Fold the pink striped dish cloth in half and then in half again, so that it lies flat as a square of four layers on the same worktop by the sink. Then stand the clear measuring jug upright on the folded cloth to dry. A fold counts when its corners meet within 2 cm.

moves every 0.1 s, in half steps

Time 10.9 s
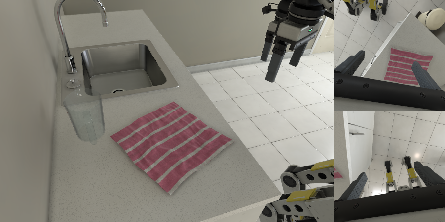C541 R603603450500600500576500565110e670559476 L576578378500600500424500435110e596544312

hold
L499500498
L494502494500494500500
L483504489503486501500
L473506482506478501500
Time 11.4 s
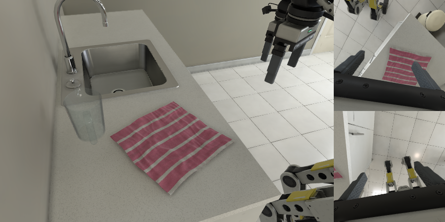C541 R603603450500600500576500565110e670559476 L575578377500600500426500432110e596545311

L464512471508470502500
L457518464509462499500
L449524460509456499500
L444532456509452499500e489546466
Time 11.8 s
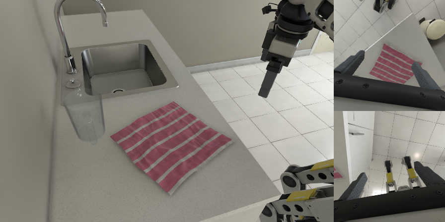C541 R603603450500600500576500565110e670559476 L565582369499600507449506414110e595552304

L442542452508448497500e486554464
L442552452507444493500e483558468
L441562455506444491500e481562472
L444570460503444491500e477566477
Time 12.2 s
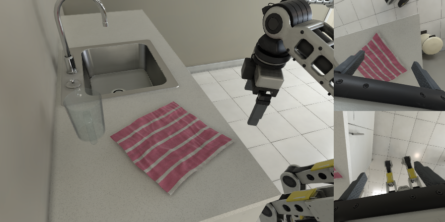C541 R603603450500600500576500565110e670559476 L552593359500599513488513402110e592564297

L448576470502446492500e474566483
L452582479499448491500e473566489
L459584489496452491500e470560498
L463582498494456492500e467558505
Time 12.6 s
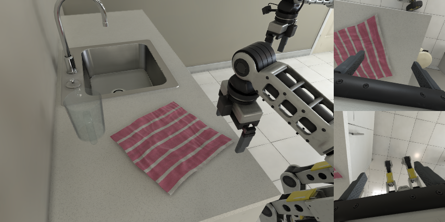C541 R603603450500600500576500565110e670559476 L542610354502599513527512405110e586579295

L467578505493460493500e466554511
L472572512492464496500e467548515
L475564517491470497500e467538519
L480554521490474499500e470532520
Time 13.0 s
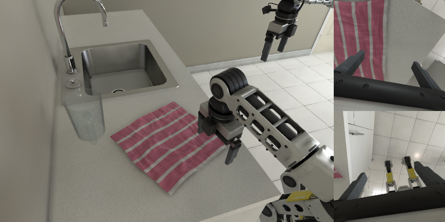C541 R603603450500600500576500565110e670559476 L535626357503600508553505415110e578589298

L483548521491478501500e473528521
L485538517492482503500e476520521
L488530515492484503500e481516515
L490522514493488504500
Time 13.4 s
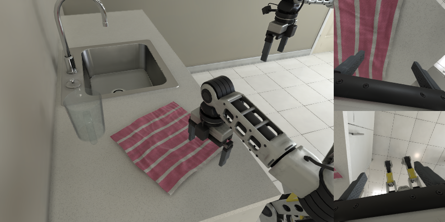C541 R603603450500600500576500565110e670559476 L532634360502600503564501423110e573594302

L492514510495494503500
L498508504498496501500
L500502500500498500500
hold
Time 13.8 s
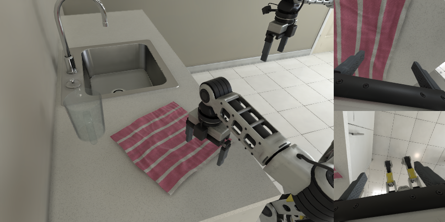C541 R603603450500600500576500565110e670559476 L531637362500600500568500426110e572594304

hold
L500502500500500500460
L500514500500500500460
L500528500500500500460
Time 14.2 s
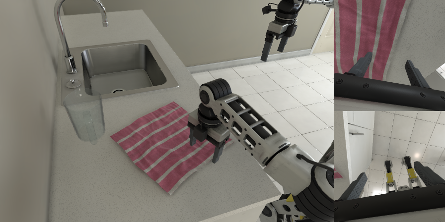C541 R603603450500600500576500565110e670559476 L531639362500600500567500426068e572594303

L498538501500500500460
L498542501500500500468
L500538500
L500530500
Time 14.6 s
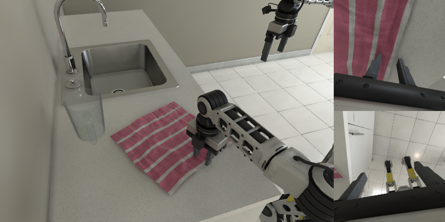C541 R603603450500600500576500565110e670559476 L531647362500600500568500426036e573594303

L500516500
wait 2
L500500500
L500506500500498500500
L502512499
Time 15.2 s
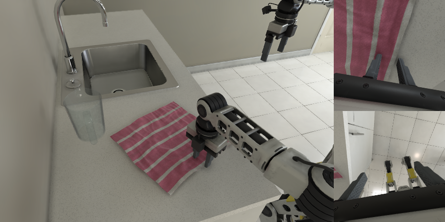C541 R603603450500600500576500565110e670559476 L531649362500600500568500427036e573594303

L502514499
L500514500
L500514500
L500516500
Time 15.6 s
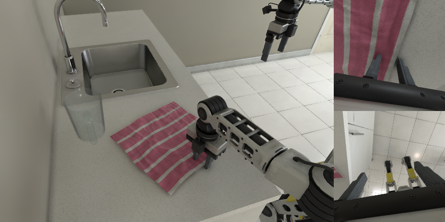C541 R603603450500600500576500565110e670559476 L531651362499600501568501427036e573594303

L500514500
L502510499
hold
L500508500499500498489
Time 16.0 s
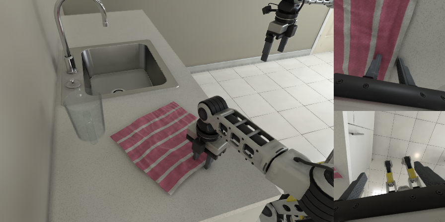C541 R603603450500600500576500565110e670559476 L531651362499600501568501427036e573594303

L497508502
L493508507498500497486
L491508508
L491508508499500498493
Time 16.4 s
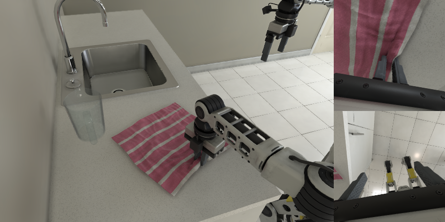C541 R603603450500600500576500565110e670559476 L530651363500600501568501427008e572595304

L489508509500500500493
L491508511
L493508507
hold
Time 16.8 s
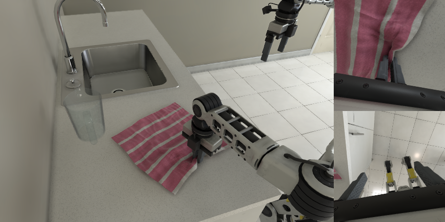C541 R603603450500600500576500565110e670559476 L528651365500600501568501427008e570595306

L498508501
hold
L498508501
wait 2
L508502490
L519496478
L530494466
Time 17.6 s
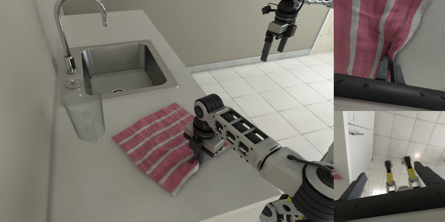C541 R603603450500600500576500565110e670559476 L530651363500600500568500427008e572594304

L540494459
L546498450
L550500445
L553500443499500498500e563478458
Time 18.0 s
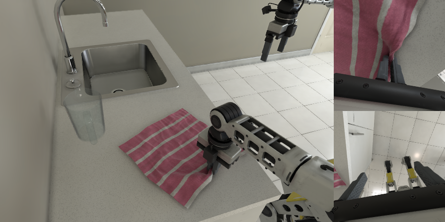C541 R603603450500600500576500565110e670559476 L540650352500600501568501427008e583589294

L552498444e565484461
L543498452
L532500464
L517500482
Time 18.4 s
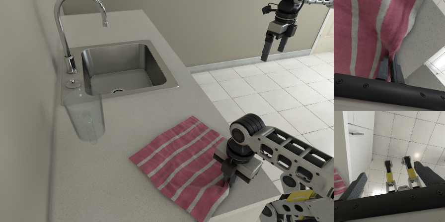C541 R603603450500600500576500565110e670559476 L549650342500600500568500427008e595586288

hold
L500500500
hold
L500496500
L495478503
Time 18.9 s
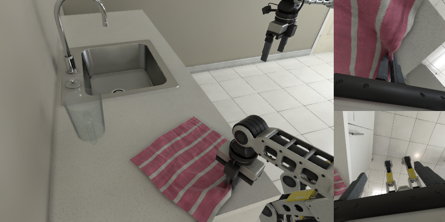C541 R603603450500600500576500565110e670559476 L550649341500600500568500427008e596586287

L489454509
L483434518
L476424526
L464426536
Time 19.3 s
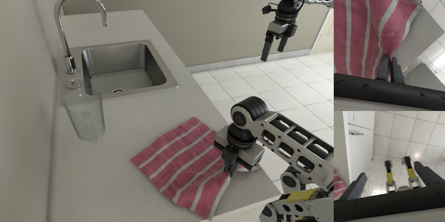C541 R603603450500600500576500565110e670559476 L546636345500600500568500427007e592586289

L456436546
L447450554
L441464559
L437482564
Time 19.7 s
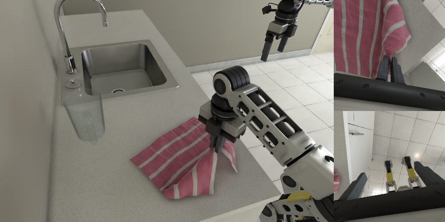C541 R603603450500600500576500565110e670559476 L535625356501600500568500427007e575591300

L436498567
L438514566
L440528562e453526567
L444544557e466518557
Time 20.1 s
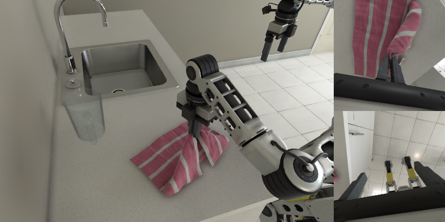C541 R603603450500600500576500565110e670559476 L522627370501600500568499427007e562599317

L451554549
L463556534
L474552522
L483548514
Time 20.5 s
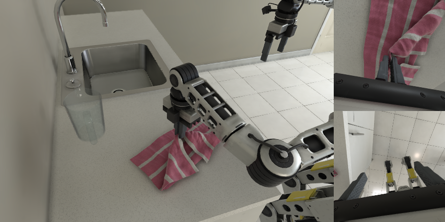C541 R603603450500600500576500565110e670559476 L513638378501600500568499427007e558602325

L489548512
L491544511
L491540508
L495524503
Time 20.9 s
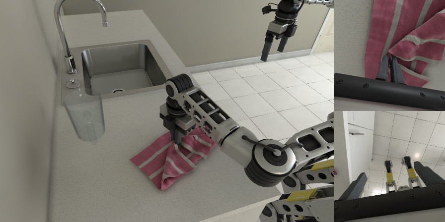C541 R603603450500600500576500565110e670559476 L511648381500600500568500427007e558605327

L497508502500500500517
L491496508
L487492516
L491480511
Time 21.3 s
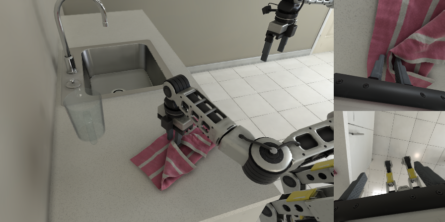C541 R603603450500600500576500565110e670559476 L509648383501600500568500427024e557605330

L498466501
L511454488
L524456474
L539472457
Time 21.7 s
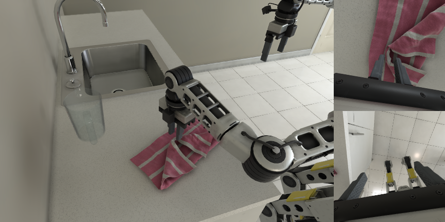C541 R603603450500600500576500565110e670559476 L511641381500600500568500427024e557603328

L548492449
L542502455500500500500
L529502468
L516502484
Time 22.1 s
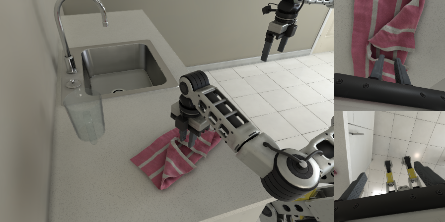C541 R603603450500600500576500565110e670559476 L520639371500600500568500427024e563599315

L506500494
L500500500
hold
hold
hold
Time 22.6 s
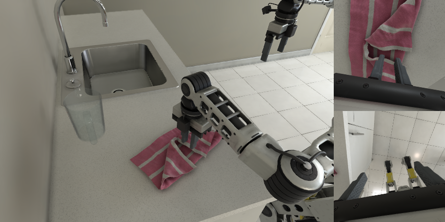C541 R603603450500600500576500565110e670559476 L521639370500600500568500427024e564599314

L500502500500508500476
L499504498501518502500
L499504498501526502500
L499504498501530502500
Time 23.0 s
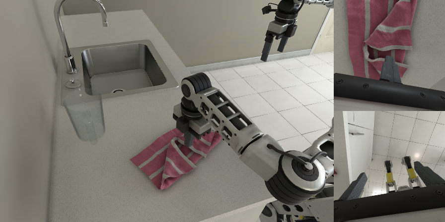C541 R603603450500600500576500565110e670559476 L521639370499600501559501419000e564599314

L499506498503532501500
L499506498502534499500
L499506498502536499500
L499506498501536502500
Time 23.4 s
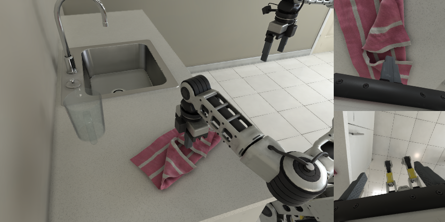C541 R603603450500600500576500565110e670559476 L520641370500600502540502408000e564598313

L498506497501534502500
L499506498503534501500
L498506501503534501500
L499506498503534501500
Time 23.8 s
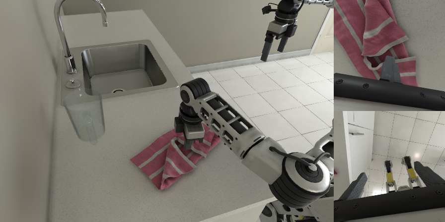C541 R603603450500600500576500565110e670559476 L520642370500600504511504401000e565598312

L497508499501530502500
L496512501501524502500
L489526509500514500500
L485538517
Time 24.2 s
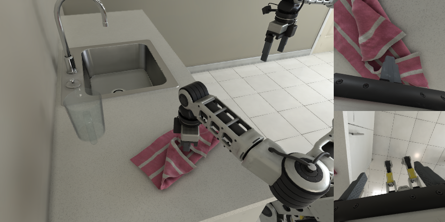C541 R603603450500600500576500565110e670559476 L519645370500600505493505400000e565599313

L481536522
L480526523
L487512528
L497504531500500500528
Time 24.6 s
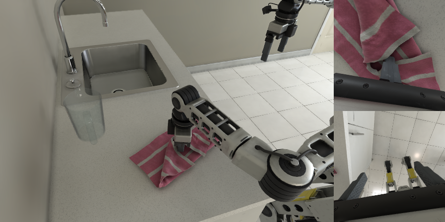C541 R603603450500600500576500565110e670559476 L515651375500600504493504400000e561602318

L502504532
L504504531500500500540
L502504532500500500527
L502504532500500500533
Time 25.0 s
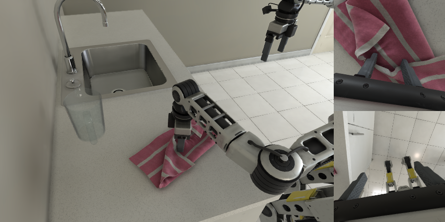C541 R603603450500600500576500565110e670559476 L516650382500600504493504400055e559605323

L503504534502500499500
L502504528502498499528
L502504518
L502504506
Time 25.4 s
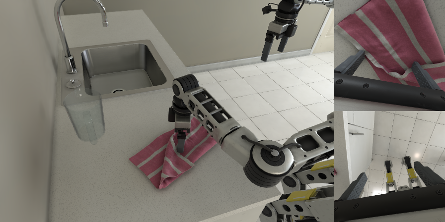C541 R603603450500600500576500565110e670559476 L516650388500600504494504400110e557606328

hold
L501502502
L501484502
L501462502
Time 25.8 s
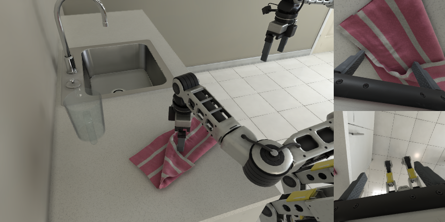C541 R603603450500600500576500565110e670559476 L516648388500600504494504400110e557606328

L500450500
L500454500
L500474500
hold
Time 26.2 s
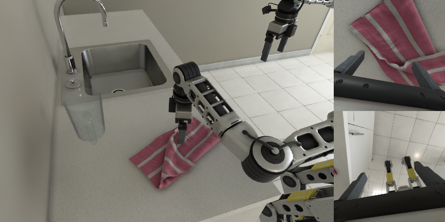C541 R603603450500600500576500565110e670559476 L516640388500600505494505400110e557604329

L500500500
hold
L500500500500500500460
L501500497500492500460
L501500494500482500460
L500500493500474500460
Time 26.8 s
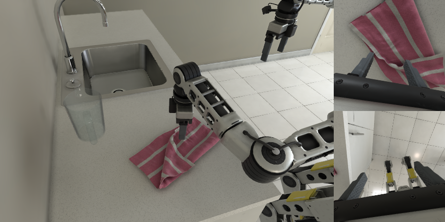C541 R603603450500600500576500565110e670559476 L516640388500600505498505400070e557604328

L502500492500468500460
L501500490500464500463
L502500489500464500500
L502500489500464500500
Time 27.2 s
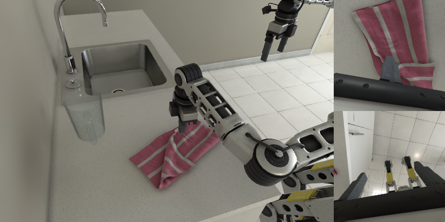C541 R603603450500600500576500565110e670559476 L516640386498600505526505403000e558604326

L501502490500464500500
L501502490500464500500
L502500489500464500500
L502500489500464500500
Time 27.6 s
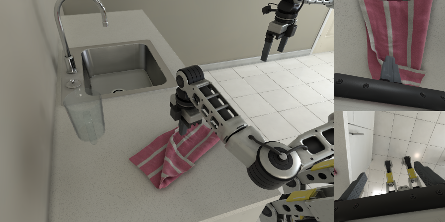C541 R603603450500600500576500565110e670559476 L517640383497600504551505414000e559603324

L502500492500464500500
L502502492500464500500
L501502490500464500500
L501502490502464499500
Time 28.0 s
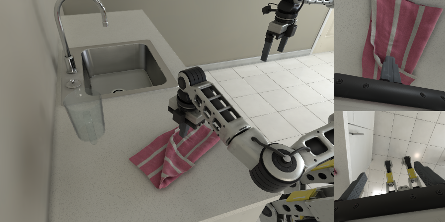C541 R603603450500600500576500565110e670559476 L517641381496600503572505431000e559603322

L502504492502464499500
L502504492499464498500
L502504492499464498500
L502506492500466500500
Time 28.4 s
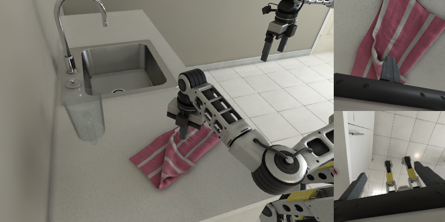C541 R603603450500600500576500565110e670559476 L517641379497600502588504453000e560602321

L502506492500466500500
L502506492500464500500
L501508494500464500500
L501508494500464500500
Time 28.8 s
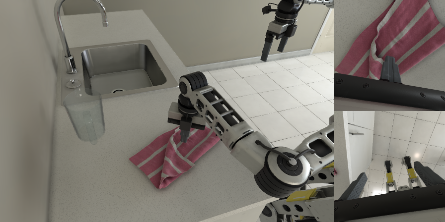C541 R603603450500600500576500565110e670559476 L518643378496600501598504478000e561602319

L501508494500466500500
L498516494500476500500
L497524492500486500500
L494532492
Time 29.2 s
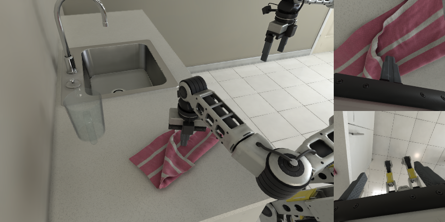C541 R603603450500600500576500565110e670559476 L517646376496600500600504497000e561602318

L489536495500498500500
L482524498
L474508501500500500528e492498513
L469502501e491500518
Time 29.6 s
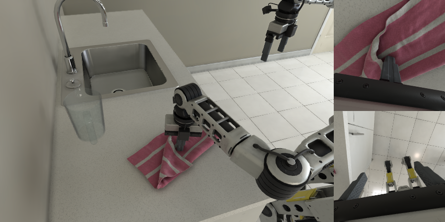C541 R603603450500600500576500565110e670559476 L514651376496600500600504499009e561603319

L467502501500502500540
L467502501500502500527
L468502499498500501533
L467502501
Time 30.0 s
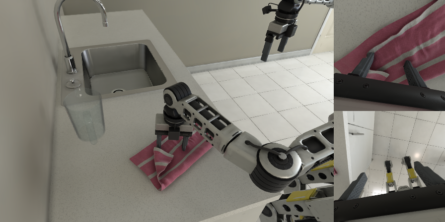C541 R603603450500600500576500565110e670559476 L508650376496600500600504498069e559604324

L469502501500500500528
L481502501
hold
hold
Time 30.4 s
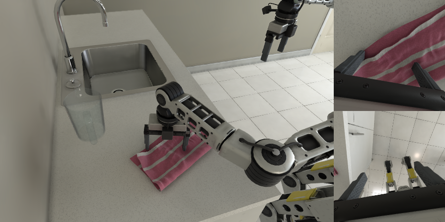C541 R603603450500600500576500565110e670559476 L503650376497600500600503499110e557605327

L497500499
L497482499
L498460501
L500450500
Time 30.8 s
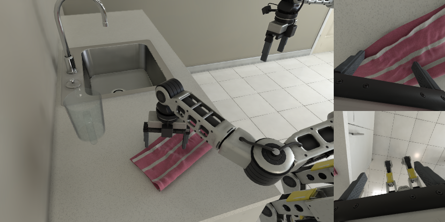C541 R603603450500600500576500565110e670559476 L503648376496600500600504498110e557604328

L500454500
L500474500
hold
hold
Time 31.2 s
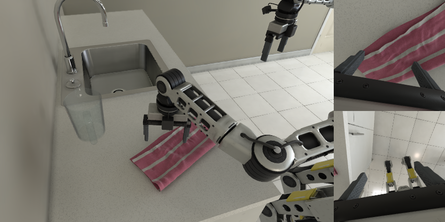C541 R603603450500600500576500565110e670559476 L503640376496600500600504498110e557603329

L497500495500494500460
L494498487500484500460
L488498479501476497460
L487498473501470497463
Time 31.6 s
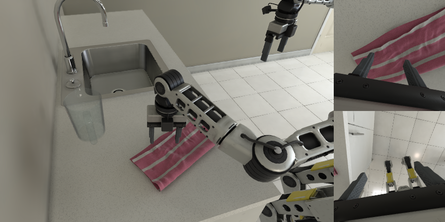C541 R603603450500600500576500565110e670559476 L501640373497600500600503509068e557603328

L486500471501468497500
L484500470501466497500
L486498471502466496500
L486498471501468497500
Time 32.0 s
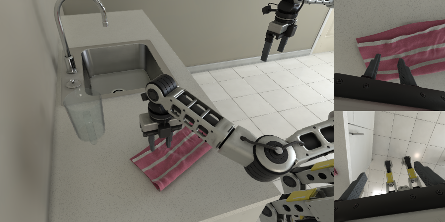C541 R603603450500600500576500565110e670559476 L498640367499600501594500533040e557602328

L486498471501468497500
L486500471501468497500
L486500471501466497500
L484502472501468497500
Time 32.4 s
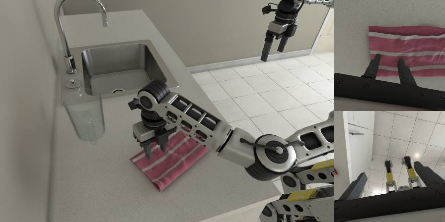C541 R603603450500600500576500565110e670559476 L495640360502600501583498556040e557602328

L482506473502474499500
L481514475502480499500
L479522476
L479528480
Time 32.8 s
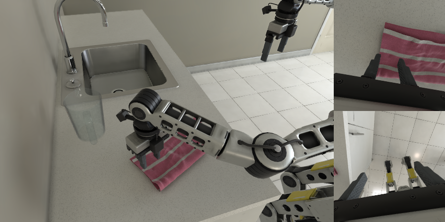C541 R603603450500600500576500565110e670559476 L491642355503600503574496567040e556602330

L488520489498500501500
L497506495
hold
hold
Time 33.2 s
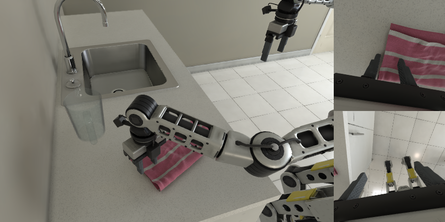C541 R603603450500600500576500565110e670559476 L489645353502600502574497567040e556602331

L500502500
L500508500
L500516500
L500520500
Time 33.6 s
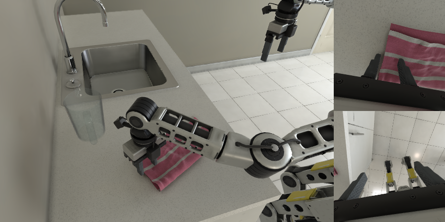C541 R603603450500600500576500565110e670559476 L489647353502600502574497567040e556603331

L500520500
L501520502
L501518502502500499500
L500518500
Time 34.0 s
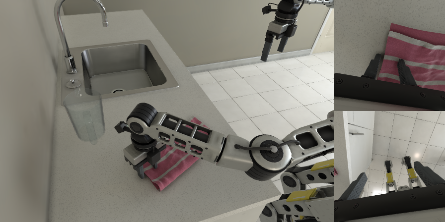C541 R603603450500600500576500565110e670559476 L489651353503600503574496567040e556604330

L500518500
L500522500
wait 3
L500520500
L500518500
L502516503
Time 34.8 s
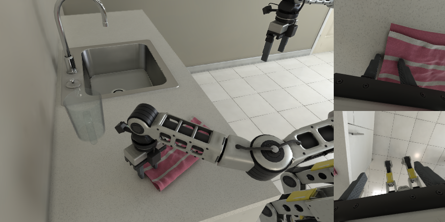C541 R603603450500600500576500565110e670559476 L490651353502600503574497567040e556604330

L506514506501500497491
L508514509
L508514509501500497491
L509514511
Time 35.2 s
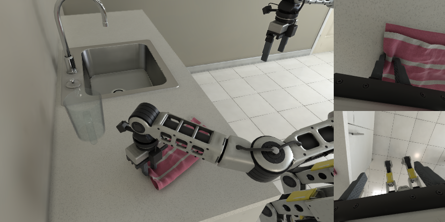C541 R603603450500600500576500565110e670559476 L491651355503600503574496567023e557604329

L508514509501500497490
L509514511
L509514511501500497494
L508512509499502498494
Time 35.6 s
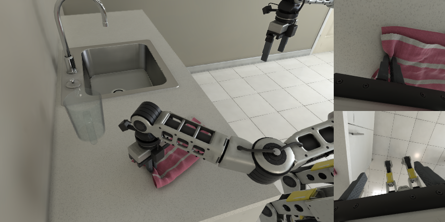C541 R603603450500600500576500565110e670559476 L493651356504600504573494568006e557604328

hold
L501514502
hold
L500516500
hold
hold
L500516500499500498500
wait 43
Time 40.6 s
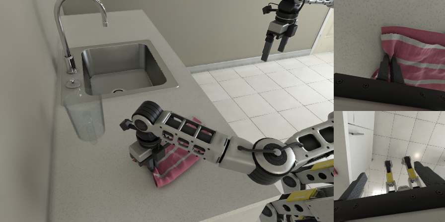C541 R603603450500600500576500565110e670559476 L493651357504600504574494567006e557605328

L501498502495500503500
L504492502491500508500
L505480504487500513500
L506466506484500516500
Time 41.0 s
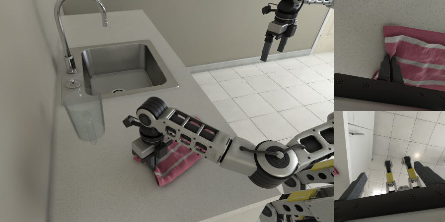C541 R603603450500600500576500565110e670559476 L494649357498600498574503567005e558604325

L505466504486500514500
L504476502489500509495
L501488502
L501496502498500501500
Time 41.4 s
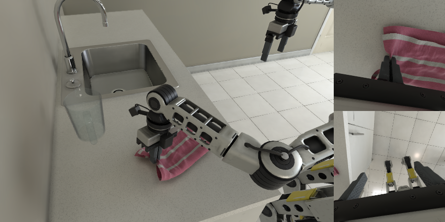C541 R603603450500600500576500565110e670559476 L494643358490599490573513567003e559602324

L500500500
hold
hold
hold
L509490511494500506500
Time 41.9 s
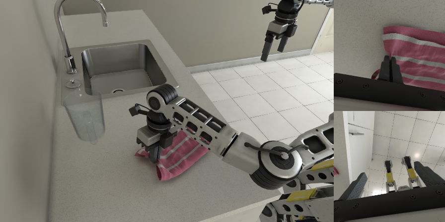C541 R603603450500600500576500565110e670559476 L494643358490599490573514567003e559602324

L522480522487500513500
L533470531482500519500
L540462538478500524500
L544460540476500526500
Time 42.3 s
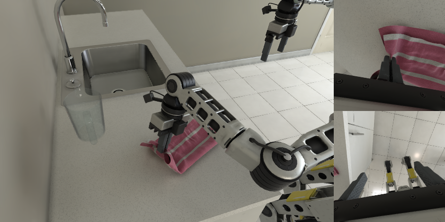C541 R603603450500600500576500565110e670559476 L501637364477595478570532564003e559602323

L542460542478500524500
L535468534480500521500
L529476529484500516500e488484522
L525482527484500513500e489464517
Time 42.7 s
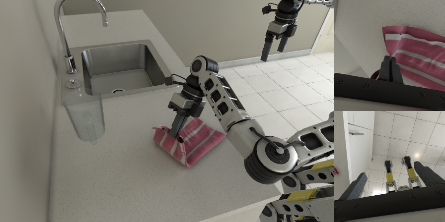C541 R603603450500600500576500565110e670559476 L509630372462585464563552557003e557601327

Re503498501 L528482527486500514500e492452517
L532488529486500514500e496446522
L532492529484500516500e494446528
L540500538486500514500e493446543
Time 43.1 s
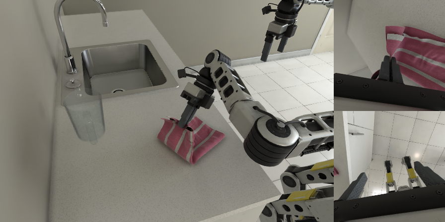C541 R603603450500600500576500565110e670559476 L515627378453576456557565551003e556590332

L554512548487500513500e491454559
L561526555489500512500e492462570
L559536557489498509500e493472579
L552540549493498507500e496480577
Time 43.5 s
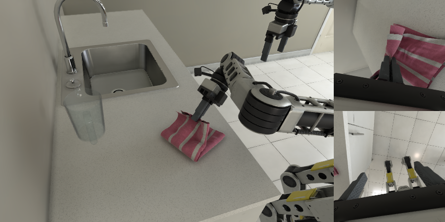C541 R603603450500600500576500565110e670559476 L528631390446567449550574545003e554581347

L541540540495500503500e500486565
L532540529497500502500e500498550
L526540524e498510537
L521540520e498514530
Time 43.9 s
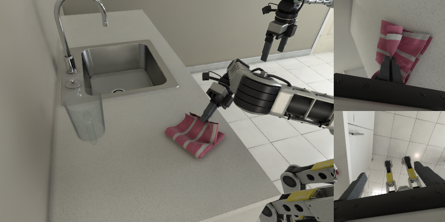C541 R603603450500600500576500565110e670558476 L535640397444564447548577543003e554581359

L519538518e499516527
L513528513e500510522
L506512506
hold
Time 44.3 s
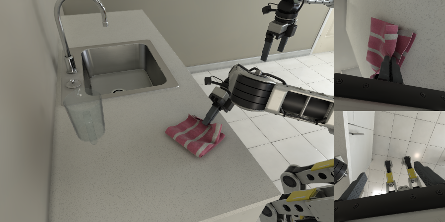C541 R603603450500600500576500565110e670558476 L538646400445564447548577543003e554583364

L500500500
hold
L501500502
L502504503500500500527
L500498500
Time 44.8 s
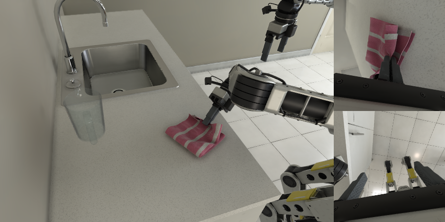C541 R603603450500600500576500565110e670558476 L538646400445564447548577543003e554583364

L491484494
L500476500502500499500
L519480518507500496500e508474512
L533476531511502491500e510466515
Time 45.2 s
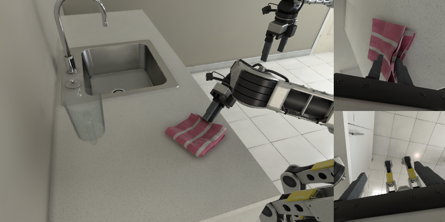C541 R603603450500600500576500565110e670559476 L540642402446567449550574545030e554580364

L529464529514500486500e509466499
L518452517518500481500e509460474
L505442504522500476500e507466445
L499444498523498477500e504480442
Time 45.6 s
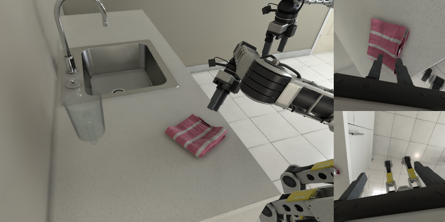C541 R603603450500600500576500565110e670559476 L544633405456579459559561553030e556572359

L496456498519498482500
L497472499509500489500
L500488500504500495500
hold
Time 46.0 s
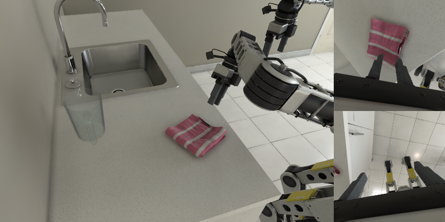C541 R603603450500600500576500565110e670559476 L543626405464587466564549559030e557571352

hold
L499502498
L500508493504500495500
L502516484511500488500
L504522473518500481500
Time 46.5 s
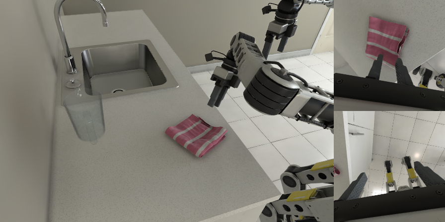C541 R603603450500600500576500565110e670559476 L543628403468590470566545561030e556573348

L506526469522500476500
L505528468524500474500
L505530468525500473500
L507530467525500473500
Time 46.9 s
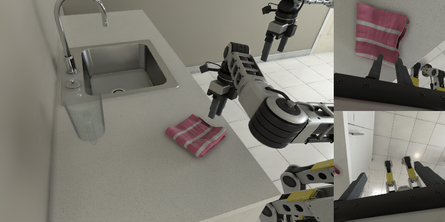C541 R603603450500600500576500565110e670559476 L544634396485598486572520567030e557582332

L505532468522500476500
L503538476515500483500
L502542484509500489500
L502538489
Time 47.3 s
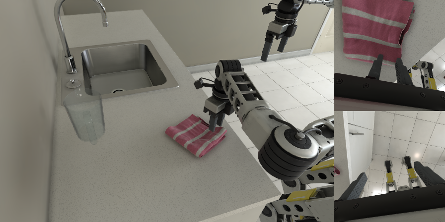C541 R603603450500600500576500565110e670559476 L545642391499600499573501568030e560589321

L503532491
L506524491
L508518490
L507516493
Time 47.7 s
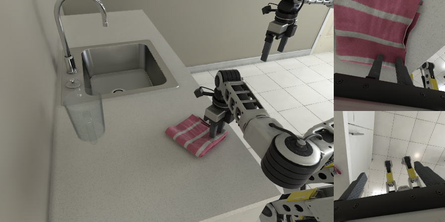C541 R603603450500600500576500565110e670559476 L546647389500600499573501568030e561592318

L504518495
L503512498
L502500499
L500480500498496504500
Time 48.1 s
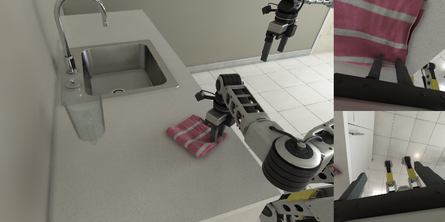C541 R603603450500600500576500565110e670559476 L547650388500600499573501568030e562592318

L497462499497490509500
L489446498494488513500
L479440497493486512500
L474450498493486512500e496474512
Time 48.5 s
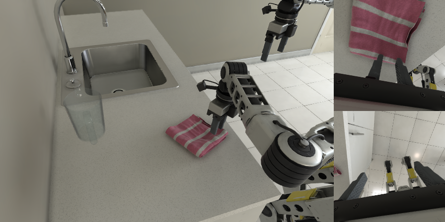C541 R603603450500600500576500565110e670559476 L546641388493600496568508573030e561590319

L473464496495488511500e497482509
L483478497e499490506
Le499498503
hold
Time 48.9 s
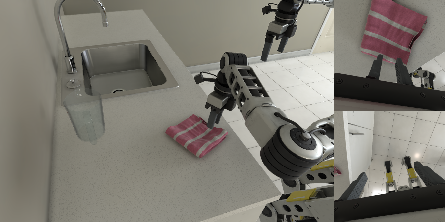C541 R603603450500600500576500565110e670559476 L541634387487599493562513577030e561587321

hold
L486496500502496506504
L469492501503490515500
L456486503504484521500
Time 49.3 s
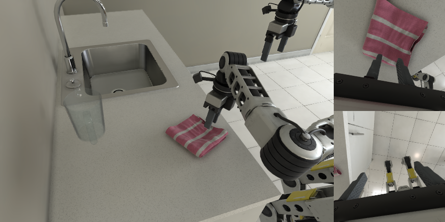C541 R603603450500600500576500565110e670559476 L539633387485599493560515578034e561587321

L447482504507480524500
L442480503507478529500
L442480503507480529500
L442480503507480529500
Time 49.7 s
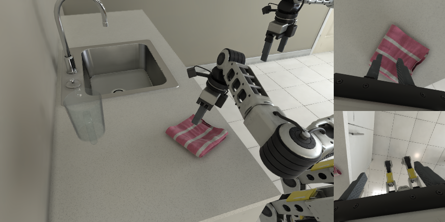C541 R603603450500600500576500565110e670559476 L526629388465593494542522588034e561587321

L442480503507478529500
L441482501507478529500
L442484500506480530500
L441486498506480530500
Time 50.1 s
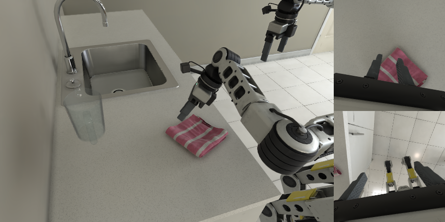C541 R603603450500600500576500565110e670559476 L515625388449585492525524594034e560586323

L441488498507480529500
L439490495507478529500e496490512
L436492495506478527500
L431492493507480529500
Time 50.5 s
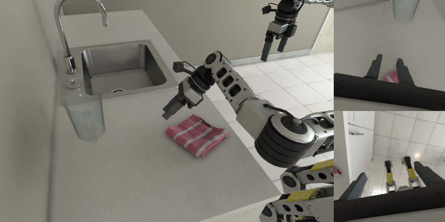C541 R603603450500600500576500565110e670559476 L500623387432571485502522598034e558585327

L428496490507480529500
L427498488507480529500
L426500487507480529500
L426502487507480529500
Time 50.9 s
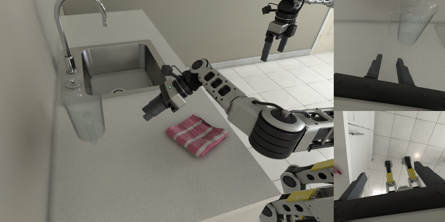C541 R603603450500600500576500565110e670559476 L484622385421556477482515597034e556585332

L427504484506478527500
L427504484506478527500
L431504486506480527500
L442504488504484524500
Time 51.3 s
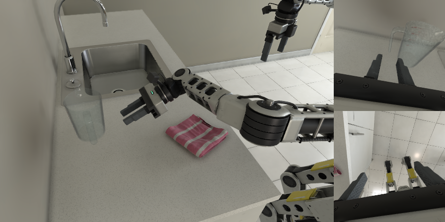C541 R603603450500600500576500565110e670559476 L468623382415541466465505593034e554587341

L458502492504490517500
L478500496504494509500
hold
hold
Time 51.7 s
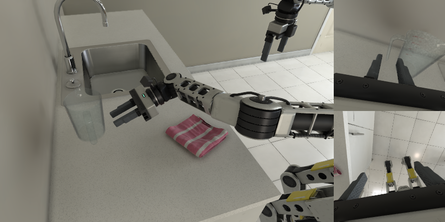C541 R603603450500600500576500565110e670559476 L462623380414535462460500591034e553588346

hold
L482508491e498500508
L462516482e496504519
L451520480
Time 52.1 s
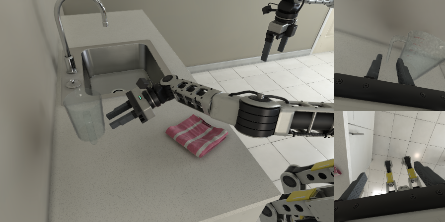C541 R603603450500600500576500565110e670558476 L458625379414535462459500591034e553589348

L449522478498502501500
L451520480
L454518482
L464514486
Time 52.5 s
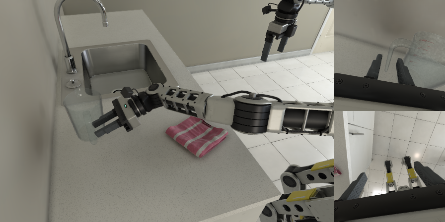C541 R603603450500600500576500565110e670558476 L447629374414534462460500592034e552593355

L475510488
L487504494
hold
hold
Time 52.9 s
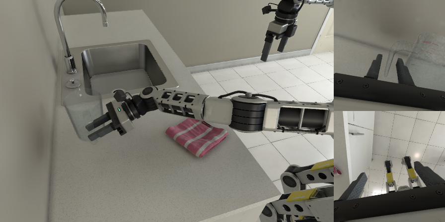C541 R603603450500600500576500565110e670558476 L444630373414534462460500592034e552596358

L500500500500500500493
hold
hold
hold
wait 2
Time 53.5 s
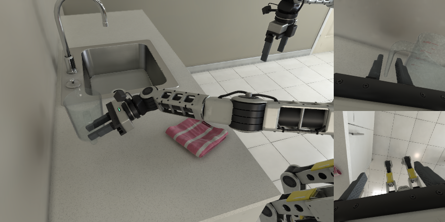C541 R603603450500600500576500565110e670558476 L444630373414534462460500592027e552596358

L500500500500500500493
hold
L500500500500500500493
hold
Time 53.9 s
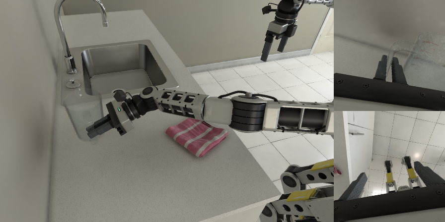C541 R603603450500600500576500565110e670558476 L444630373414534462460500592013e552596358

L500500500500500500495
hold
L499500498500500500497
hold
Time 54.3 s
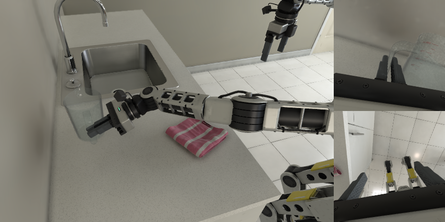C541 R603603450500600500576500565110e670558476 L444630373414534463460499592009e552595358

L501502497499500498497
L502502499499500498497
hold
L500502500497500499497
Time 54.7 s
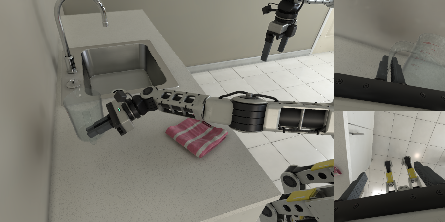C541 R603603450500600500576500565110e670558476 L444630372414534463460499592009e552595357

hold
L500498500
L503480501
L507460500
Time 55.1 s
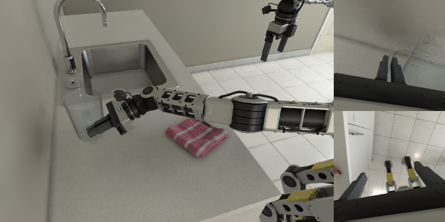C541 R603603450500600500576500565110e670559476 L444629373414534463460500592009e552594357

L516446499
L525446498500504500500
L539460498500514500500
L556478494500524500500
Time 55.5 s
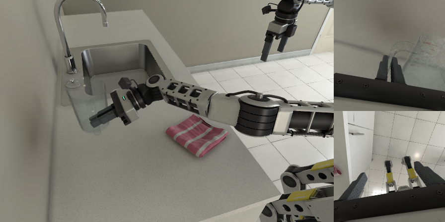C541 R603603450500600500576500565110e670559476 L450618372412534466465501594009e553588345

L572488493500530500500
L583492495500534500500
L590494498500536500500
L593494498501538502500
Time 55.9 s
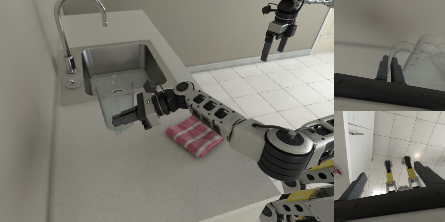C541 R603603450500600500576500565110e670559476 L467617371407534489489501599009e561592319

L592496501501538502500
L593498503500538500500
L596500503500536500500e570566429
L597500505502536499500
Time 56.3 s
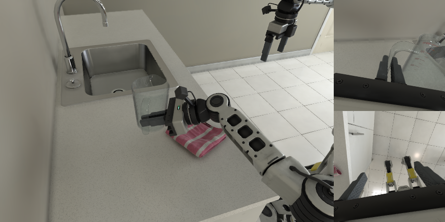C541 R603603450500600500576500565110e670559476 L485616371407534512513501599009e575604301

L597502508502538499500
L597504508500538500500
L589506508500534500500
L578510505500530500500
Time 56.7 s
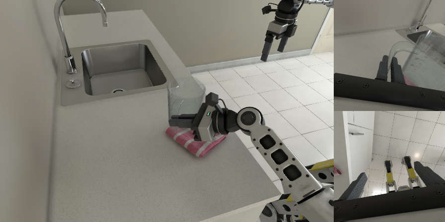C541 R603603450500600500576500565110e670559476 L506616373414534537540501592009e591614291

L553522503500522500500
L524536503
L507532503
L500514500502500499500
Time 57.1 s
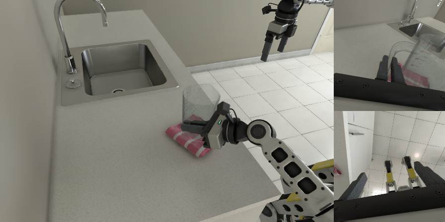C541 R603603450500600500576500565110e670559476 L516622374419534547551501586009e599616288

hold
hold
L500510500502500499500e504512502
L500520500
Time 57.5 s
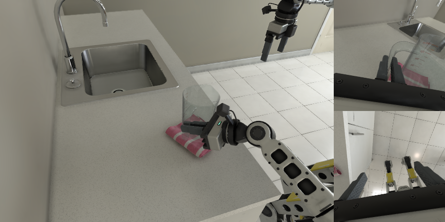C541 R603603450500600500576500565110e670558476 L516623374419534548551500586009e599617288

L500524500
L500522500502500499500
L502516499
L502512499
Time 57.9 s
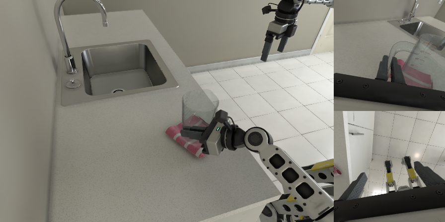C541 R603603450500600500576500565110e670558476 L516628373419534548551499586009e600619288

L500508500
hold
hold
hold
L500500500500500500525
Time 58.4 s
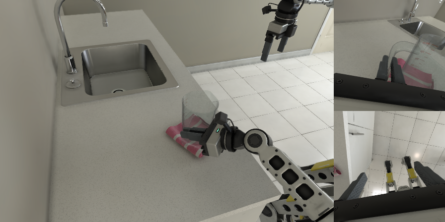C541 R603603450500600500576500565110e670558476 L516629373419534548551499586009e601619288

hold
hold
hold
hold
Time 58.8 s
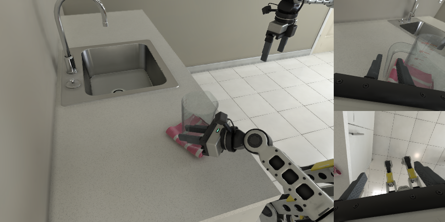C541 R603603450500600500576500565110e670558476 L516629373419534548551499586034e601619288

hold
L508496494
L524490486
L534482475
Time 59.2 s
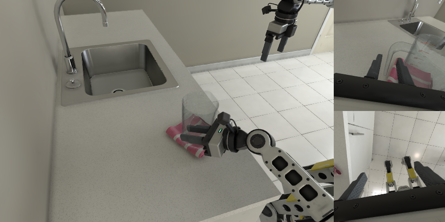C541 R603603450500600500576500565110e670558476 L518628372419534548551499586034e603619287

L534476468
L519468456
L494456441
L479448430
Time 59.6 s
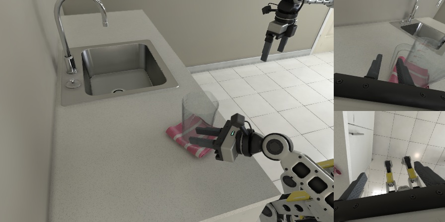C541 R603603450500600500576500565110e670558476 L522621362419534548551499586034e613614283

L476444427
L477448436e524454489
L481460450
L489476469
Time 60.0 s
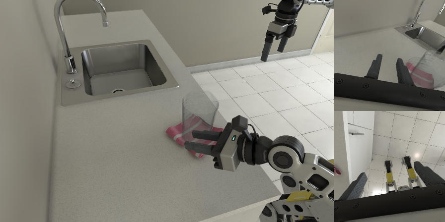C541 R603603450500600500576500565110e670559476 L517610349419534548551499586034e619603280

L496490486
hold
hold
hold
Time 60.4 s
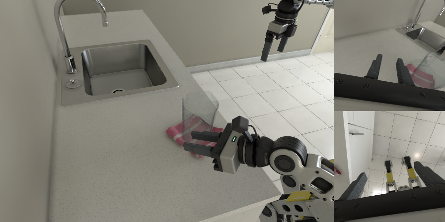C541 R603603450500600500576500565110e670559475 L516609347419534548551499586034e619603280

hold
hold
L500500500
hold
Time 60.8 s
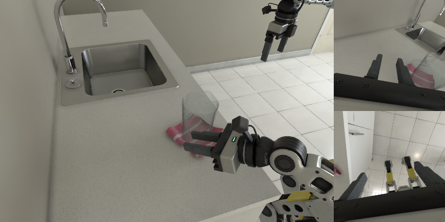C541 R603603450500600500576500565110e670559475 L516609347419534548551499586034e619603280

hold
hold
hold
hold
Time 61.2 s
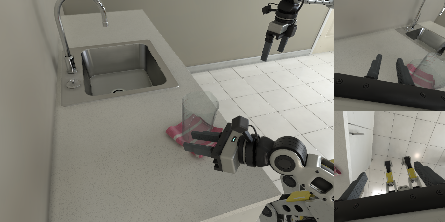C541 R603603450500600500576500565110e670559475 L516609347419534548551499586034e619603280

done
